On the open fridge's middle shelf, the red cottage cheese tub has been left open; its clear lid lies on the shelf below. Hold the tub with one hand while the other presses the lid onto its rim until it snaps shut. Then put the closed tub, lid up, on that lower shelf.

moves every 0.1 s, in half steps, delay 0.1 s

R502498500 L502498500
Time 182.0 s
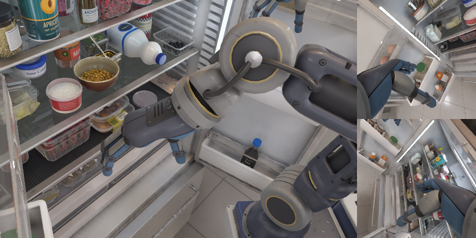C544 R562576404500600500400500491081t513490603i518589604m503590605r489590602e602563338 L498590319500600500600500509081t513510603i518411604m503411605r489410602e595561281

R502504500 L502504500
R502516498e500516500 L502516500e500516500
R504530498e500534500 L504530498e500534500
R504544500e500544500 L504542498e502544500
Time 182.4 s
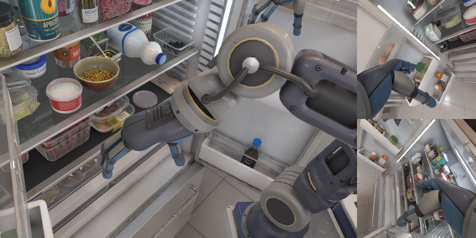C544 R562579404500600500400500491081t513490603i518589604m503590605r489590602e602564337 L498593319500600500600500509081t513510603i518411604m503411605r489410602e595562281

R502552500e504544496 L502550500e502542498
R502546500e502542496 L502548500e502540500
R502538500e500540500 L502538500e500540500
R502538500e500540500 L502536498e500540500
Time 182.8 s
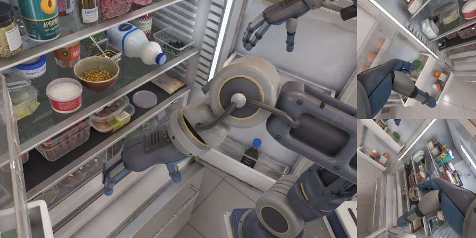C544 R562589404500600500400500491081t513490603i518589604m503590605r489590602e602573337 L498603319500600500600500509081t513510603i518411604m503411605r489410602e595571281

R502538500e500540500 L504538500e500540500
R504538500e500540500 L504538500e500540500
R504536498e500540500 L502536500e500540500
R502530498e498540502 L502528498e498540500
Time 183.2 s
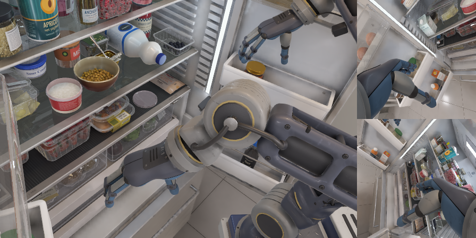C544 R562597404500600500400500491081t513490603i518589604m503590605r489590602e602582337 L499611319500600500600500509081t513510603i518411604m503411605r489410602e595580281

R502514500e496528504 L502514498e498530500
hold
hold
hold
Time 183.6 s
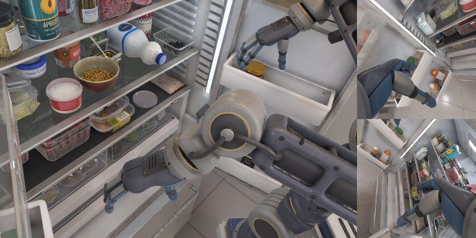C544 R562601404500600500400500491081t513490603i518589604m503590605r489590602e602588338 L498614319500600500600500509081t513510603i518411604m503411605r489410602e594586281

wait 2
Rt500498500i500502499m500501500
Rt500493497i500509496m500505498r500503499
Rt500486492i500517490m500513493r500509495
Rt499483488i500518488m500515490r500513492
Rt500485488i500514488m500515488r500517487
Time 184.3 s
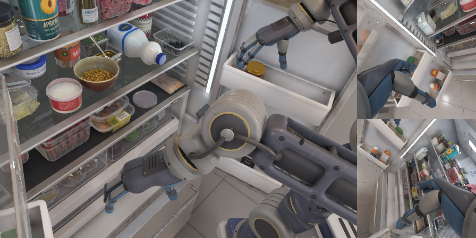C544 R562601404500600500400500491081t512486602i518593603m503592604r489591602e602588338 L498615319500600500600500509081t513510603i518411604m503411605r489410602e595586281

Ri500506493m500510491r500513490
Ri500504494m500506495
Rr500504497
hold
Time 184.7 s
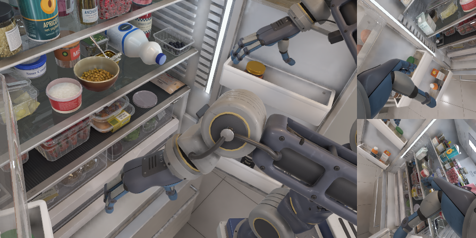C544 R562601404500600500400500491081t512469589i518608591m503610591r489609589e602588338 L498615319500600500600500509081t513510603i518411604m503411605r489410602e595586281

Lt500502499i500498499
Lt500507497i500491496m500495498r500498499
Lt498514493i500484491m500487493r500492496
Lt500518488i500482488m500485490r500486491
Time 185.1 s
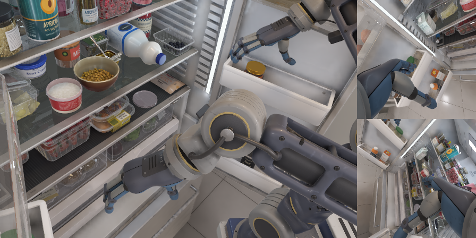C544 R562601404500600500400500491081t512469589i518610589m503610591r489611588e602588338 L498615319500600500600500509081t513514602i518407603m503408604r489409602e595586281

Lt499514489i500486489m500485488r500485489
Lt499508492i500491492m500490492
Lt501504496i500495495m500493495r500492494
Lt501502498i500498497m500497498r500495496
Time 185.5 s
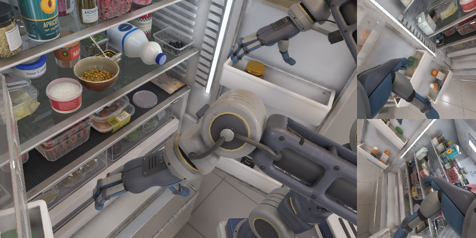C544 R562601404500600500400500491081t512468589i518610589m503610591r489611588e602588338 L498615319500600500600500509081t511530590i518391592m503391592r489393591e595586281

R502500500t500501501i500498502m500498502r500497502 Lt501500500i500503502m500502502r500501501
R496508502498502502500t500505504i500495504m500495504r500495504 L497502508504500500500t500496504i500509506m500505504r500505504
R485520507494502505500m500495504r500495504 L490506521510502501500i500507505m500505504r500505504
R471536514487504509500t500504504i500496504m500495504r500495504 L481514537516502499500t500496503i500505504m500506504r500505504
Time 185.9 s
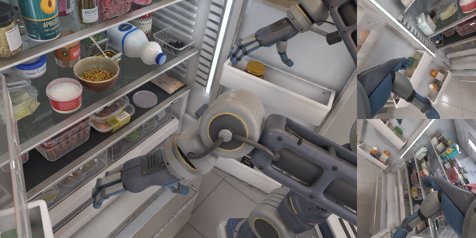C544 R561602404499600499400499492081t512471591i518607592m503607594r489608590e602588338 L498615320500600502600500509081t513529592i518395594m503393594r489394592e594586282

R458554521483508511500i500496503m500496503r500495504 L472520550524502500500t500497502m500505503
R450566524479512512500i500496503r500497503 L465526561530502500500
R446574526477516512500i500499500m500499500 L460528567532502499500t500497502
R443576529477518512500t500504502i500496502m500497501 L460528569534500499500t500499501i500502500m500499500
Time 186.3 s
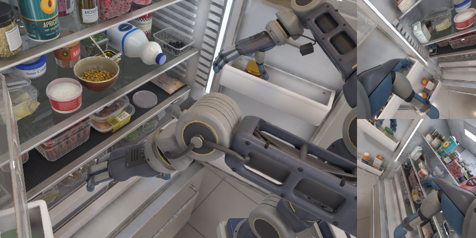C544 R551615409491598486400490499081t513474594i518602596m503603597r489603594e599587341 L491620332501598521600498507081t513525594i518398597m503398597r489397594e588586283

R443578531477520512500t500502502i500499501m500500501 L462528567536500501500t500495503i500505502m500502501
R445578532477524508500t500505503i500498501m500498501 L465528563536498501500t500499501i500500499m500500501
R449578532479526506500t500498499i500502500m500501500 L465528559536496501500t500495502i500502501m500502500
R451578536481526506500t500502501i500499501m500499500 L465526559536496503500t500501500i500497499m500499500
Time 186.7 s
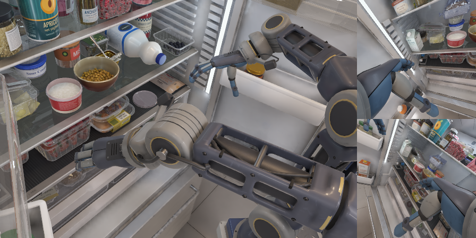C544 R537632415480594471403485518081t513477596i517600597m503602598r489603595e593586348 L482626347501589546600496507081t513522597i518401597m503399598r489398595e580587286

R455580538482528504500t500498499i500501500m500501500 L467524557534496503500t500501499
R458580541484532501500t500501500 L469526556534494503500
R462580543486532499500 L471526554534492505500
R468580548488532499500 L471524554534490507500
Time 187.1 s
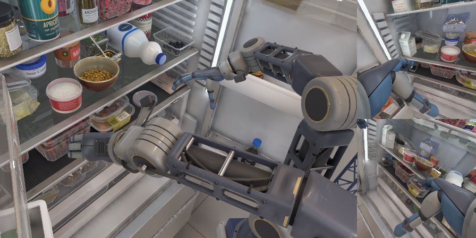C544 R527650423471589464410487541081t513477596i517601597m503602598r489603595e584587357 L474632361497574567599496510081t513522596i518399597m503398598r489398595e572589289

R476580550490534497500 L473524554534490507500
R483576555490536495500 L474524552534488507500
R489572559493536493500 L474524550532486507500
R493572564497534494500t501499500 L476522550530484506500
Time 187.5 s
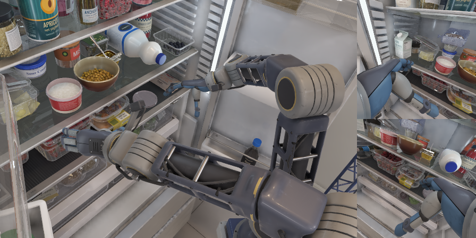C544 R521667435464587465423494563081t512478596i517602597m503602598r489603595e574589367 L467637373487555582598497518081t513522596i518399597m503398598r489398595e564591292

R490570567499534494500 L478522550529484508500
R484566569501532492500 L478522550529482510500
R476562570505530492500 L476522548529480510500
R466556571507528493500 L478520548527478510500
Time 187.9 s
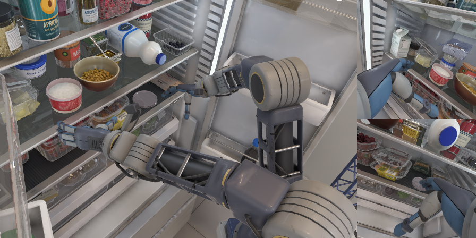C544 R517683450462588474441498580081t513477596i517602597m503602598r489603595e563594378 L460642384473535590596498530081t513522596i518399597m503398598r489398595e556596299

R458548571508526495500 L478520546525478510500
R453540564510522495500 L482518543523478508500
R449534556510518497500 L485516535519480508500
R458524541508514499500 L490510527515484507500
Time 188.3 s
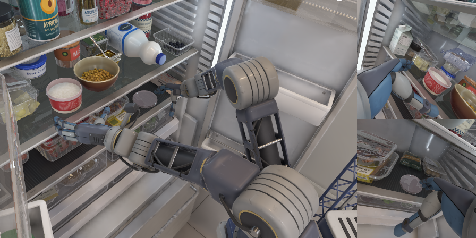C544 R509692464462591485455496589081t513477596i517602597m503602598r489603595e552602386 L455645393458518589590497543081t513522596i518399597m503398598r489398595e549603310

R474514526506510499500 L493506517510490505500
R487504513 L497502508506494502500
R494500505
hold
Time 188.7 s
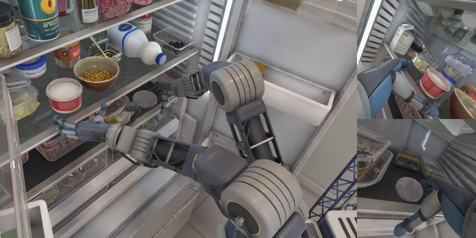C544 R502697472462592492461492592081t513477596i517602597m503602598r489603595e546607390 L453647398450509586586497550081t513522596i518399597m503398598r489398595e546607316

L502496500
hold
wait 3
L504498496
R504496498 L504496496
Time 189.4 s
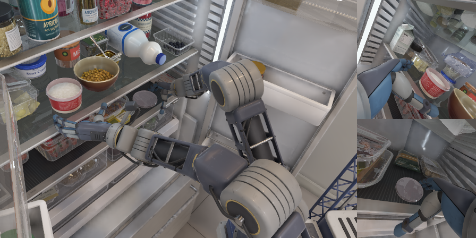C544 R502697472462592492461492592081t513477596i517602597m503602598r489603595e546607390 L453647398450509586586497550081t513522596i518399597m503398598r489398595e546608317

L504494496
R504496498
hold
hold
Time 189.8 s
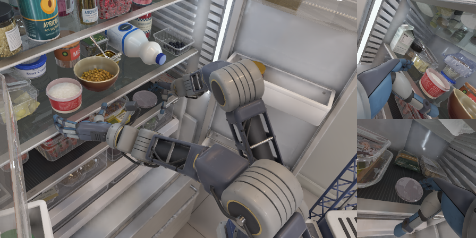C544 R502696472462592492461492592081t513477596i517602597m503602598r489603595e546607390 L453647398450509586586497550081t513522596i518399597m503398598r489398595e546607316

R494500505
R481502514
R468506523
R461508529
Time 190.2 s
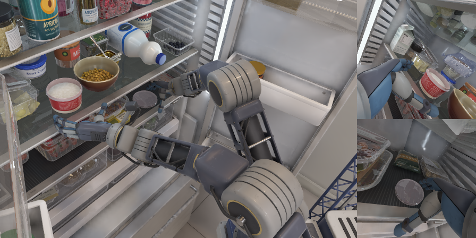C544 R499697474462592491461493592081t513477596i517602597m503602598r489603595e545609391 L453647398450509586586497550081t513522596i518399597m503398598r489398595e546607316

R461510531
R468510527
R481512514
R496514504
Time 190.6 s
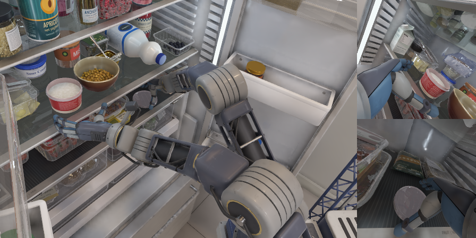C544 R491700480462592491461493592081t513477596i517602597m503602598r489603595e540615395 L453647398450509586586497550081t513522596i518399597m503398598r489398595e547607316

R502508500
hold
hold
R502498498t500502502i500493504m500493504r500493504
Rt500512507i500487508m500487508r500486507
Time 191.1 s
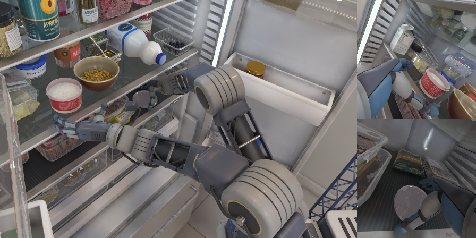C544 R490702480462592492461492592081t513477596i517602597m503602598r489603595e539617396 L453647398450509586586497550081t513522596i518399597m503398598r489398595e547607316

Rm500488507
Rt500511505i500494504m500495503r500495503
Ri500497501r500496502
Rt499506502r500493502
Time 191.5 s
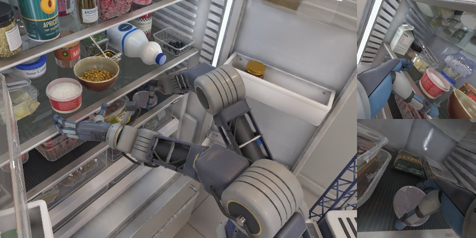C544 R490701480462592492461492592081t514485602i517590604m503592605r490593601e539617396 L453647398450509586586497550081t513522596i518399597m503398598r489398595e547607316

Rm500499500
R502500498m500498500r499494501
R502498498r499502499
R502494496r499498501
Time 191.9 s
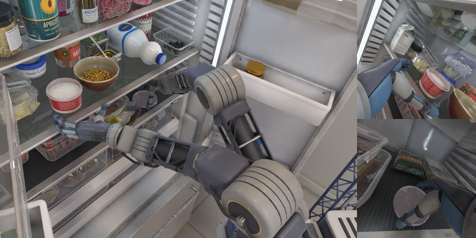C544 R490701480462592492461492592081t514487602i517589604m503593604r490590601e539617396 L453647398450509586586497550081t513522596i518399597m503398598r489398595e546607316

R504488496m500499500
R511484491t499503501r500503499
R519484486r501502499
R519488486
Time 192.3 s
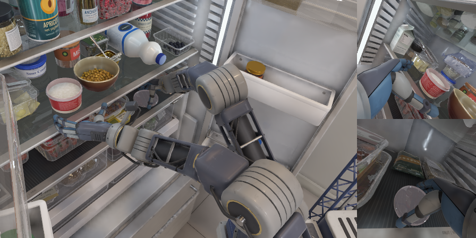C544 R492699479462592492461492592081t513488603i517590604m503593604r489592601e540615395 L453647398450509586586497550081t513522596i518399597m503398598r489398595e547607316

R515492489
hold
R504496496
R502496498
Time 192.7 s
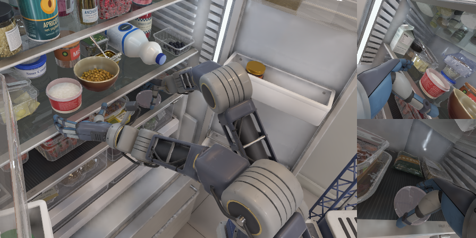C544 R494698477462592492461492592081t513488603i517590604m503593604r490593600e542613394 L453647398450509586586497550081t513522596i518399597m503398598r489398595e547607316

hold
R504498498 L502498500
R513496489 L493500509
R524492478 L480502522
R537490463 L465504537
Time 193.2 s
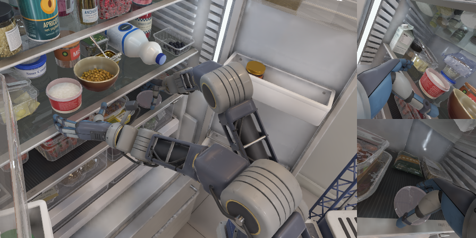C544 R495698477462592492461492592081t513488603i517590604m503593604r490593600e542612393 L452647399450509586586497550081t513522596i518399597m503398598r489398595e546608317

R550488450 L454504546
R559486441 L456504549
R564482433 L464502545
R558474429500496500500 L473500536
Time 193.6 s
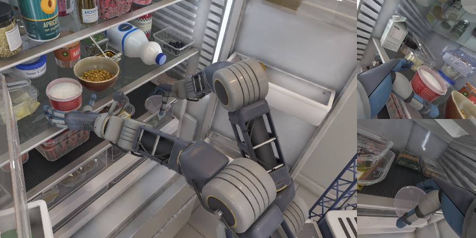C544 R505696467462592492461492592081t513488603i517590604m503593604r490593600e549604387 L443648408450509586586497550081t513522596i518399597m503398598r489398595e540618325

R546466426500494500500 L482498525t500498502i500507504m500507504r500506504
R526454426500490500500 L491498511t500488507i500513508m500513507r500512507
R506442428500486500500 L500498502i500513507m500513506r500512507
R485434437498484500500 Li500513505m500512504r500512504
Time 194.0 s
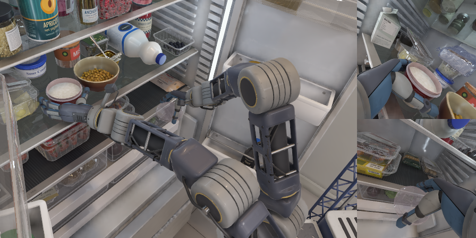C544 R514689451462592491457492590081t513488603i517590604m503593604r490593600e560594375 L438649414450509586586497550081t513520598i518404600m503404602r489403598e537625330

R471430443498482500500 Lt500503499i500512502m500511501r500511502
R464430447500482500500 Lt501509495i500498499m500513500r500513500
R460430449500482500500 Lm500512500r500512500
R460430451500482500500 Lt501494502i500505501m500499500r500505500
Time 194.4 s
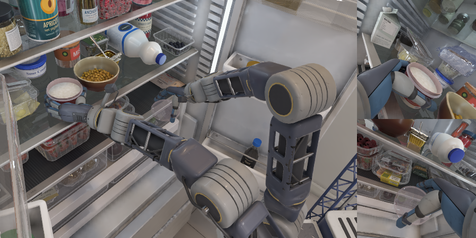C544 R508674438463592486446492584081t513488603i517590604m503593604r490593600e570589364 L438649414450509586586497550081t512517600i518416605m503418605r490418602e537625330

R460430451500480500500 Lt500474508i500515503m500498501r500502500
R460430449500480500500 Lt499461508i500522502m501500500r500502500
R460430449498482500500 Lt500465505i500518501m500507500
R460430449498482500500 Lt500471503i499521501m500510499r501507501
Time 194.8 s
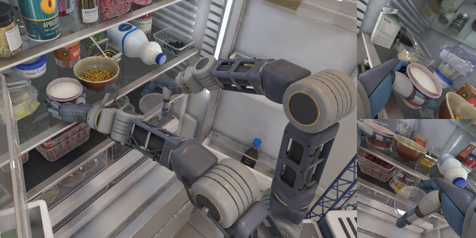C544 R499659427466592481435492575081t513488603i517590604m503593604r490593600e577587357 L438649414450509586586497550081t512511602i518417605m503417606r489419602e537624330

R458432450500482500500 Lr501508501
R454434452500484502500 L504494496500504500500m500510500
R448438455500484502500 L506492495500510500500t500472503
R435448460500486500500 L509490489500520500500
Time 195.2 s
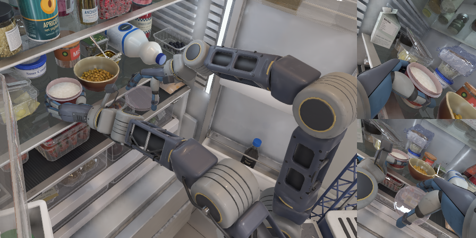C544 R489645416469592476426492566081t513488603i517590604m503593604r490593600e579587355 L438649414451509587587497549080t512510603i517417605m503418605r490419602e537624329

R424460468500488500500 L511490487502526500500
R416474475500492500500 L511492487502530500500
R413488485500494502500 L513494489500534500500
R410498493 L513496487500536500500
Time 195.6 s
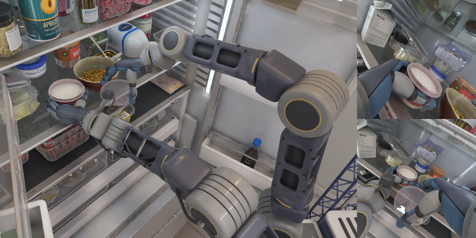C544 R473636410472592473420493560081t513488603i517590604m503593604r490593600e571588356 L440648412467508594594496533080t512511603i517418605m503418605r489419602e533621320

R410502499 L513496487500536500500
R418504497 L511496489500534500500
R430504498 L509498489500530500500
R452502498 L505500492500522502500
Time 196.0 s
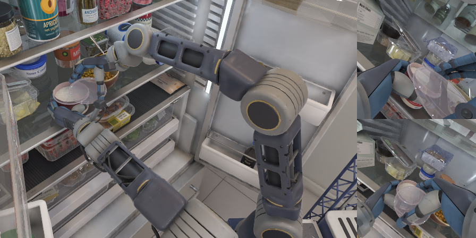C544 R453637409472592473419492558081t513488603i517590604m503593604r490593600e555593360 L444648411493509599600496508080t512511603i517418605m503418605r489419602e522625304

R472500500 L502500494502514502500
R488498499 Lt499472503i500520501m501509500
R494498500 L502498498500502500500
R500498500
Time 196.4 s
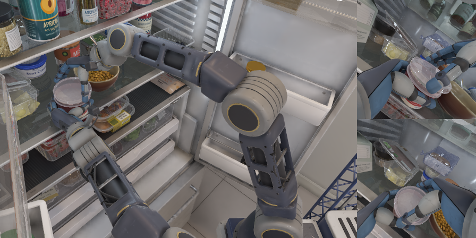C544 R445637409471592473419492558081t513488603i517590604m503593604r490593600e548596362 L444648409504509600600497496080t512511603i517418605m503418605r489419602e515632297

L502498498
hold
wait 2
R502498498
R502502500496500500500
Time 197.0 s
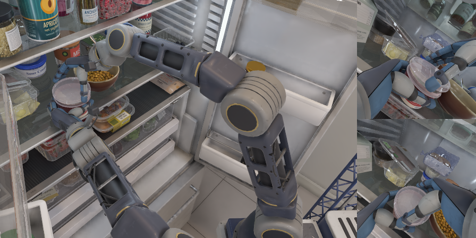C544 R445638409471592473419492559081t513488603i517590604m503593604r490593600e548596362 L444648409504509600600497496080t511511603i517418605m503418605r490419602e515632296

R502508504490500503500
R501510506490500505500
R504510502 Lt500473503r500507501
R504508498
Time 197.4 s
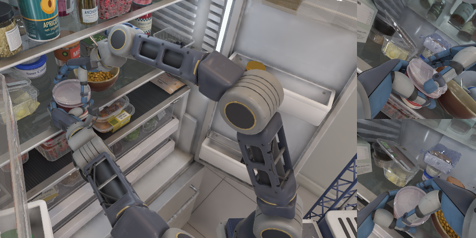C544 R445640409469590468419494559081t513488603i517590604m503593604r490593600e547596363 L444648409504509600600497496080t511511603i517418605m503418605r490419602e515632297

R502506498
R502504500t500501500m500499500
R502502500t500501500m500501500
Rt500498499i500502499m500502499r500502499
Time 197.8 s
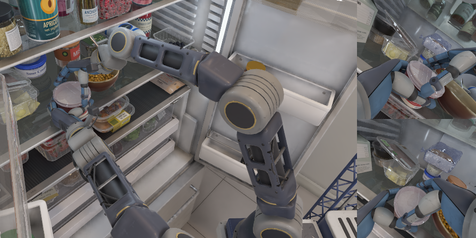C544 R445641409469589468419494559081t513487602i518589604m503593604r490593600e547596364 L444648409504509600600497496080t511511603i517418605m503418605r489419602e515632297

Rt500496497i500505497m500505497r500505497
R502492496502500500500t500495497i500506497m500505497r500504498
R500482494506500499500m500503498r500502499
R500476494508500497500t500510504i500489504m500487504r500489504
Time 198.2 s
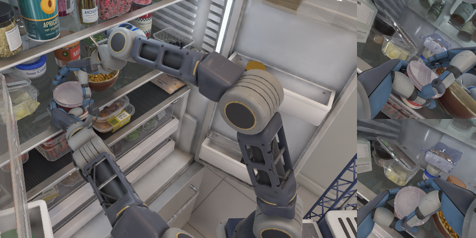C544 R444640409469590469419493559081t513483600i518594601m503598601r490597598e547596364 L444648409504509600600497496080t511511603i517418605m503418605r489419602e515632297

R500478494508502497500i500488504
R500482496506500499500i500489504r500489503 Lt500474503i500521501r500506500
R500488498t500507502i500492501m500490501r500492501
Ri500494500m500495500
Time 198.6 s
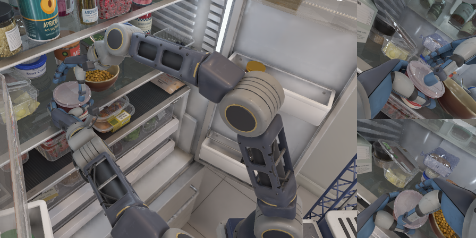C544 R444637408471592474419492559079t513493604i518583605m503585605r490585602e547596362 L444648409504509600600497496080t511511603i518418605m503418605r489419602e515632297

R502498498t500504500m500495500r499495500
R502500498t500503500i500497500m500495500r499495500
R502502498t500505500
R504502498t500501500m501500500r500497500
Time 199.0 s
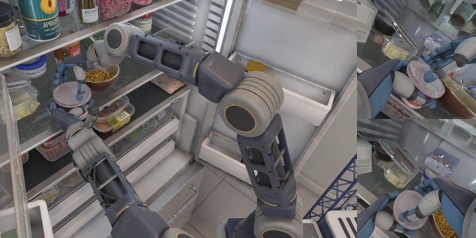C544 R444637408471592473419492558067t513498605i517577605m503578605r489579602e547596362 L444648409504509600600497496080t511511603i518418605m503418605r489419602e515632297

R504502498t500502500i500498500m500501500
Rt500502500i500499500m500499500
R502502500
R502506500
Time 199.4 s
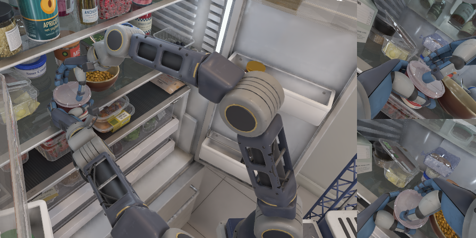C544 R444638408471592473419492558063t513501605i517575605m503577605r489577602e547596362 L444648409504509600600497496080t511511603i518418605m503418605r489419602e515632297

R504512498 Lt500475503r500507501
R504518498t499501500i500501500
R502524498
R500530498
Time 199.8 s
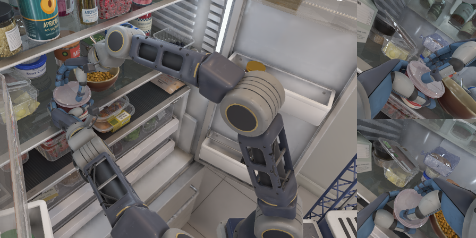C544 R444638409471592474419491558061t515502605i517576605m503576605r490577602e547596362 L444649409504509600600497496080t511511603i518418605m503418605r489419602e515632297

R500536496t496501500
R500538496
Rt494501500r498499501
Rt493501500
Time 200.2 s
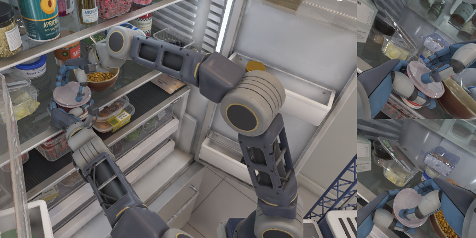C544 R444639409471592474419491558061t517502604i517576605m503576605r492577601e547596362 L444649409505509600600497496080t511511603i518418605m503418605r489419602e515633297

Rt492501500
Rt491501500r497499502
R499528494t490498500i500502500m500503500r496501502
R499512494t489498500r496502502 Lt501476503r501506500
R500498494t489493499i500506500m500506500r496506501
R504486494t490491499r497508500
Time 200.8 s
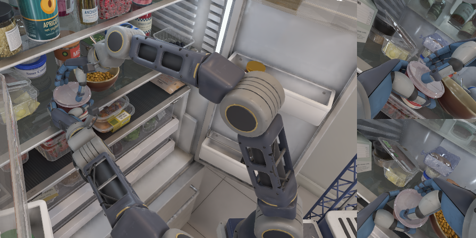C544 R444638408471592474419491559063t513502605i517578605m503579605r489578603e547596362 L444649409505509600600497496080t512511603i518418605m503418605r490419602e515633297

R514480495t493491498
R528482496t501497500r501502499
R548488498t506501501r502499499
R568490498t507502501r503498499
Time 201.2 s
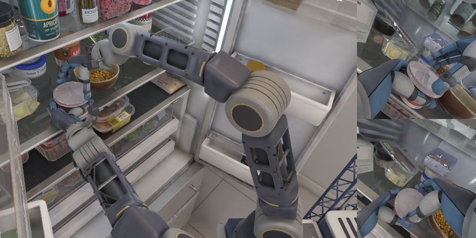C544 R448636408471592473419492559076t506494604i518583605m503582605r487584603e550595361 L444649409504509600600497496080t512511603i518418605m504418605r490419602e515632297

R585490497 L508492495
R596490498500502500500r501500500 L517482487
R602490502498502502500 L534478477
R602490508496504504500 L557486467t500477503r500507501
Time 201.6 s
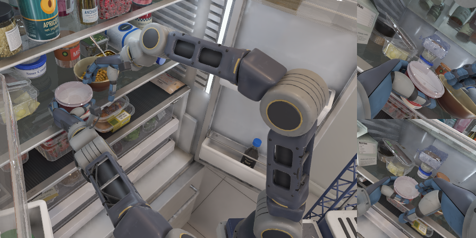C544 R466634408470592474420491559074t512496605i518583605m503582605r490583602e565589358 L447647408504509600600497496080t512511603i518418605m503418605r490419602e516630295

R601492518493506507500 L574494456
R598494526489508509500 L584496451
R598496534485510511500 L591502463
R595498542485514515500 L595514486500502500500e547450494
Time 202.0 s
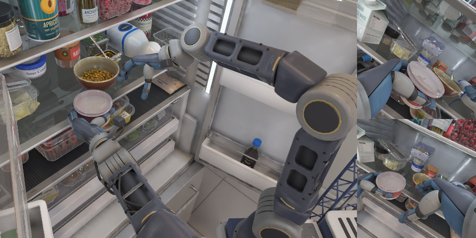C544 R487632412463588469424491564074t512496605i518583605m503582605r490583602e580586354 L463646398504509600600497496080t512511603i518418605m503418605r489419602e524617286

R589500545485514515500 L591526516
R579500543485512513500 L579536541500502500500
R563500533487510511500 L567542560
R546500524491508509500 L563546567500502500500
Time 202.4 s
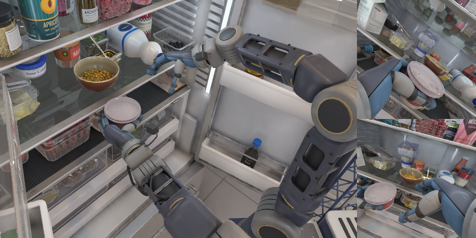C544 R505632421451579464431491572074t512496605i518583605m503582605r490583602e588586352 L481653403505509599600497495080t512511603i518418605m503418605r489420602e532610290

R529500512494504505500 L560546569500502500500
L559544567500502500500
L559544567500502500500
L561544567500502500500
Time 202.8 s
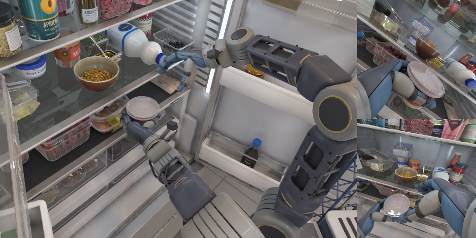C544 R510632424447576462434491574074t512496605i518583605m503582605r490583602e589586352 L493663418506509599600497494080t512511603i518418605m503418605r489420602e531614303

L561546567500502500500t499478503i499522501r501506500
L559546567
L559544567500502500500
L561544567
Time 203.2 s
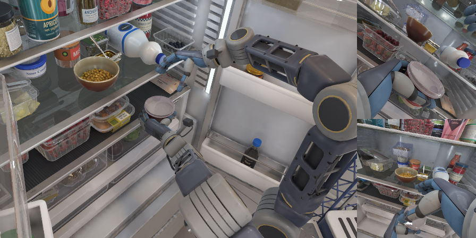C544 R509632424448576462434491574074t512496605i518583605m503582605r490583602e589586352 L506674434508509599600496493080t511511602i517418605m503418605r490420602e531622318

L556544569500502500500
R504498500 L552546573
L534542577
L513538583500502500500
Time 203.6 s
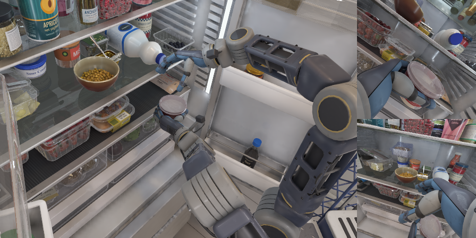C544 R509632424448576462434491574074t512496605i518583605m503582605r490583602e588586352 L517684450509509599600496491080t511512602i517419605m503419605r490420602e533633334

L485528583
L457518579
L438508571
L430504566
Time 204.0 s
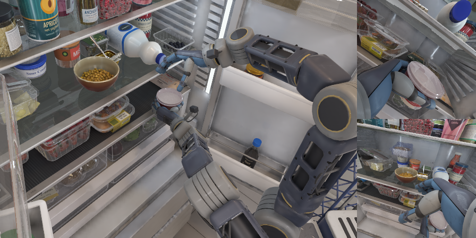C544 R509632424448576462434491574074t512496605i518583605m503582605r490583602e588586352 L511690468510509599599496490080t511512602i517419605m503419605r490420602e537649346

L437502557t501477504i500521501r500507501
L448506542
L468508525
L485512509
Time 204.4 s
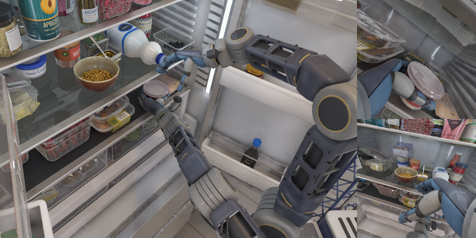C544 R509632424448576462434491574074t512496605i518583605m503582605r490583602e588586352 L499693479510509599599496490081t510513602i517419606m503419605r489420603e542666355

L496508500t502476504i500519501m500507500r500505500
hold
hold
L502500498t500488503i500510501m500503500r500502500
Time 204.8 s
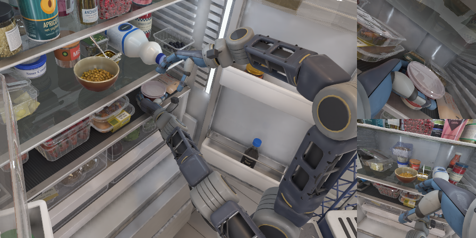C544 R509632424448576462434491574074t512496605i518583605m503582605r490583602e588586352 L498695480510509599599497490081t512513602i518419606m503419606r489421603e544672357

Lt499500500i500501500m501500500r500500501
Lt499502499i500498500m500498500r500498500
Lt500504498i500497500m500496500r500496500
Lt500506497i500491497m500488497r500489498
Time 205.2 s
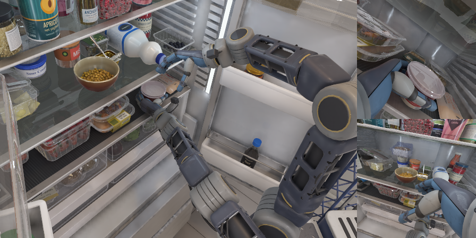C544 R510632424448576462434491574074t512496605i518583605m503582605r490583602e588586352 L498695480510509599599497491081t511515601i518417605m504418606r489419603e544672357

Lt501511493i500483492m500483493r500485495
Lt500505496i500486493m500486494r500487495
L502496498t501501498r500490495
Lt501498501
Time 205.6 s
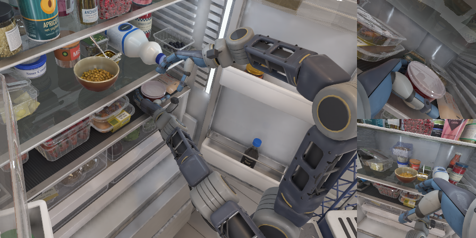C544 R509632424448576462434491574074t512496605i518583605m503582605r490583602e588586352 L498695480510509599599496491081t512524596i518402599m503401600r489404598e544672357

hold
Lt501499501
Lt500499500
L507496493
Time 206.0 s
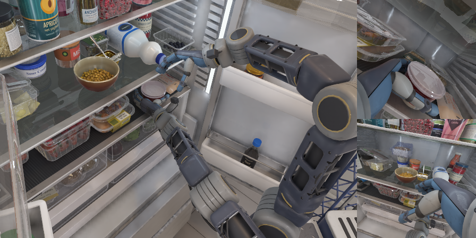C544 R509632424448576462434491574074t512496605i518583605m503582605r490583602e588586352 L497695480510509599599496491081t513521598i518401598m503400599r489400596e544672357

L512494479
L519492461
L527490446e454434454
L532486430
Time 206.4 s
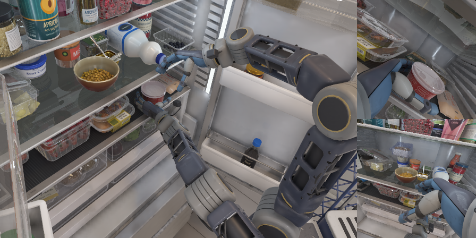C544 R509632424448576462434491574074t512496605i518583605m503582605r490583602e588586352 L500694474510509599600496491081t513520597i518401598m503400599r489400596e540665353

R502498498 L533484416
L533484414
L531486420
L525490436
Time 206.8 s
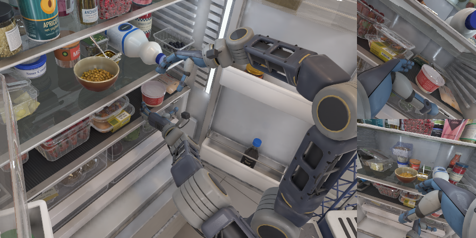C544 R509632424448576462434491574074t512496605i518583605m503582605r490583602e588586353 L507691457509509599600496491081t513520597i518401598m503400599r489400596e531649341

L518492455
L512494475
hold
R504498498 L504498498
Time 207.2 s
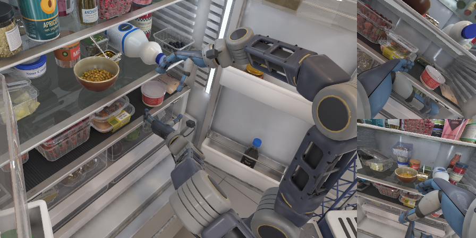C544 R509632424448576462434491574074t512496605i518583605m503582605r490583602e588586353 L510690449510509599599496491081t513520597i518401598m503400599r489400596e528642334

hold
hold
L502498498
hold
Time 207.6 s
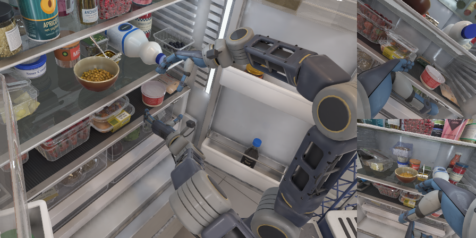C544 R509633424448576462434491574074t512496605i518583605m503582605r490583602e588586352 L510690449510509599599496491081t513520597i518401598m503400599r489400596e528642334

hold
hold
hold
hold
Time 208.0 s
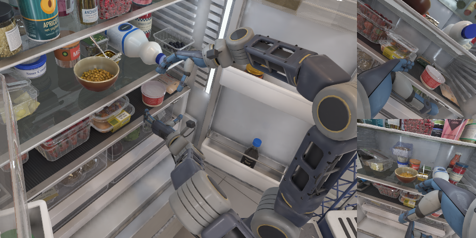C544 R509633424448576462434491574074t512496605i518583605m503582605r490583602e588586352 L510690449510509599599496490081t513520597i518401598m503400599r489400596e528642334

done
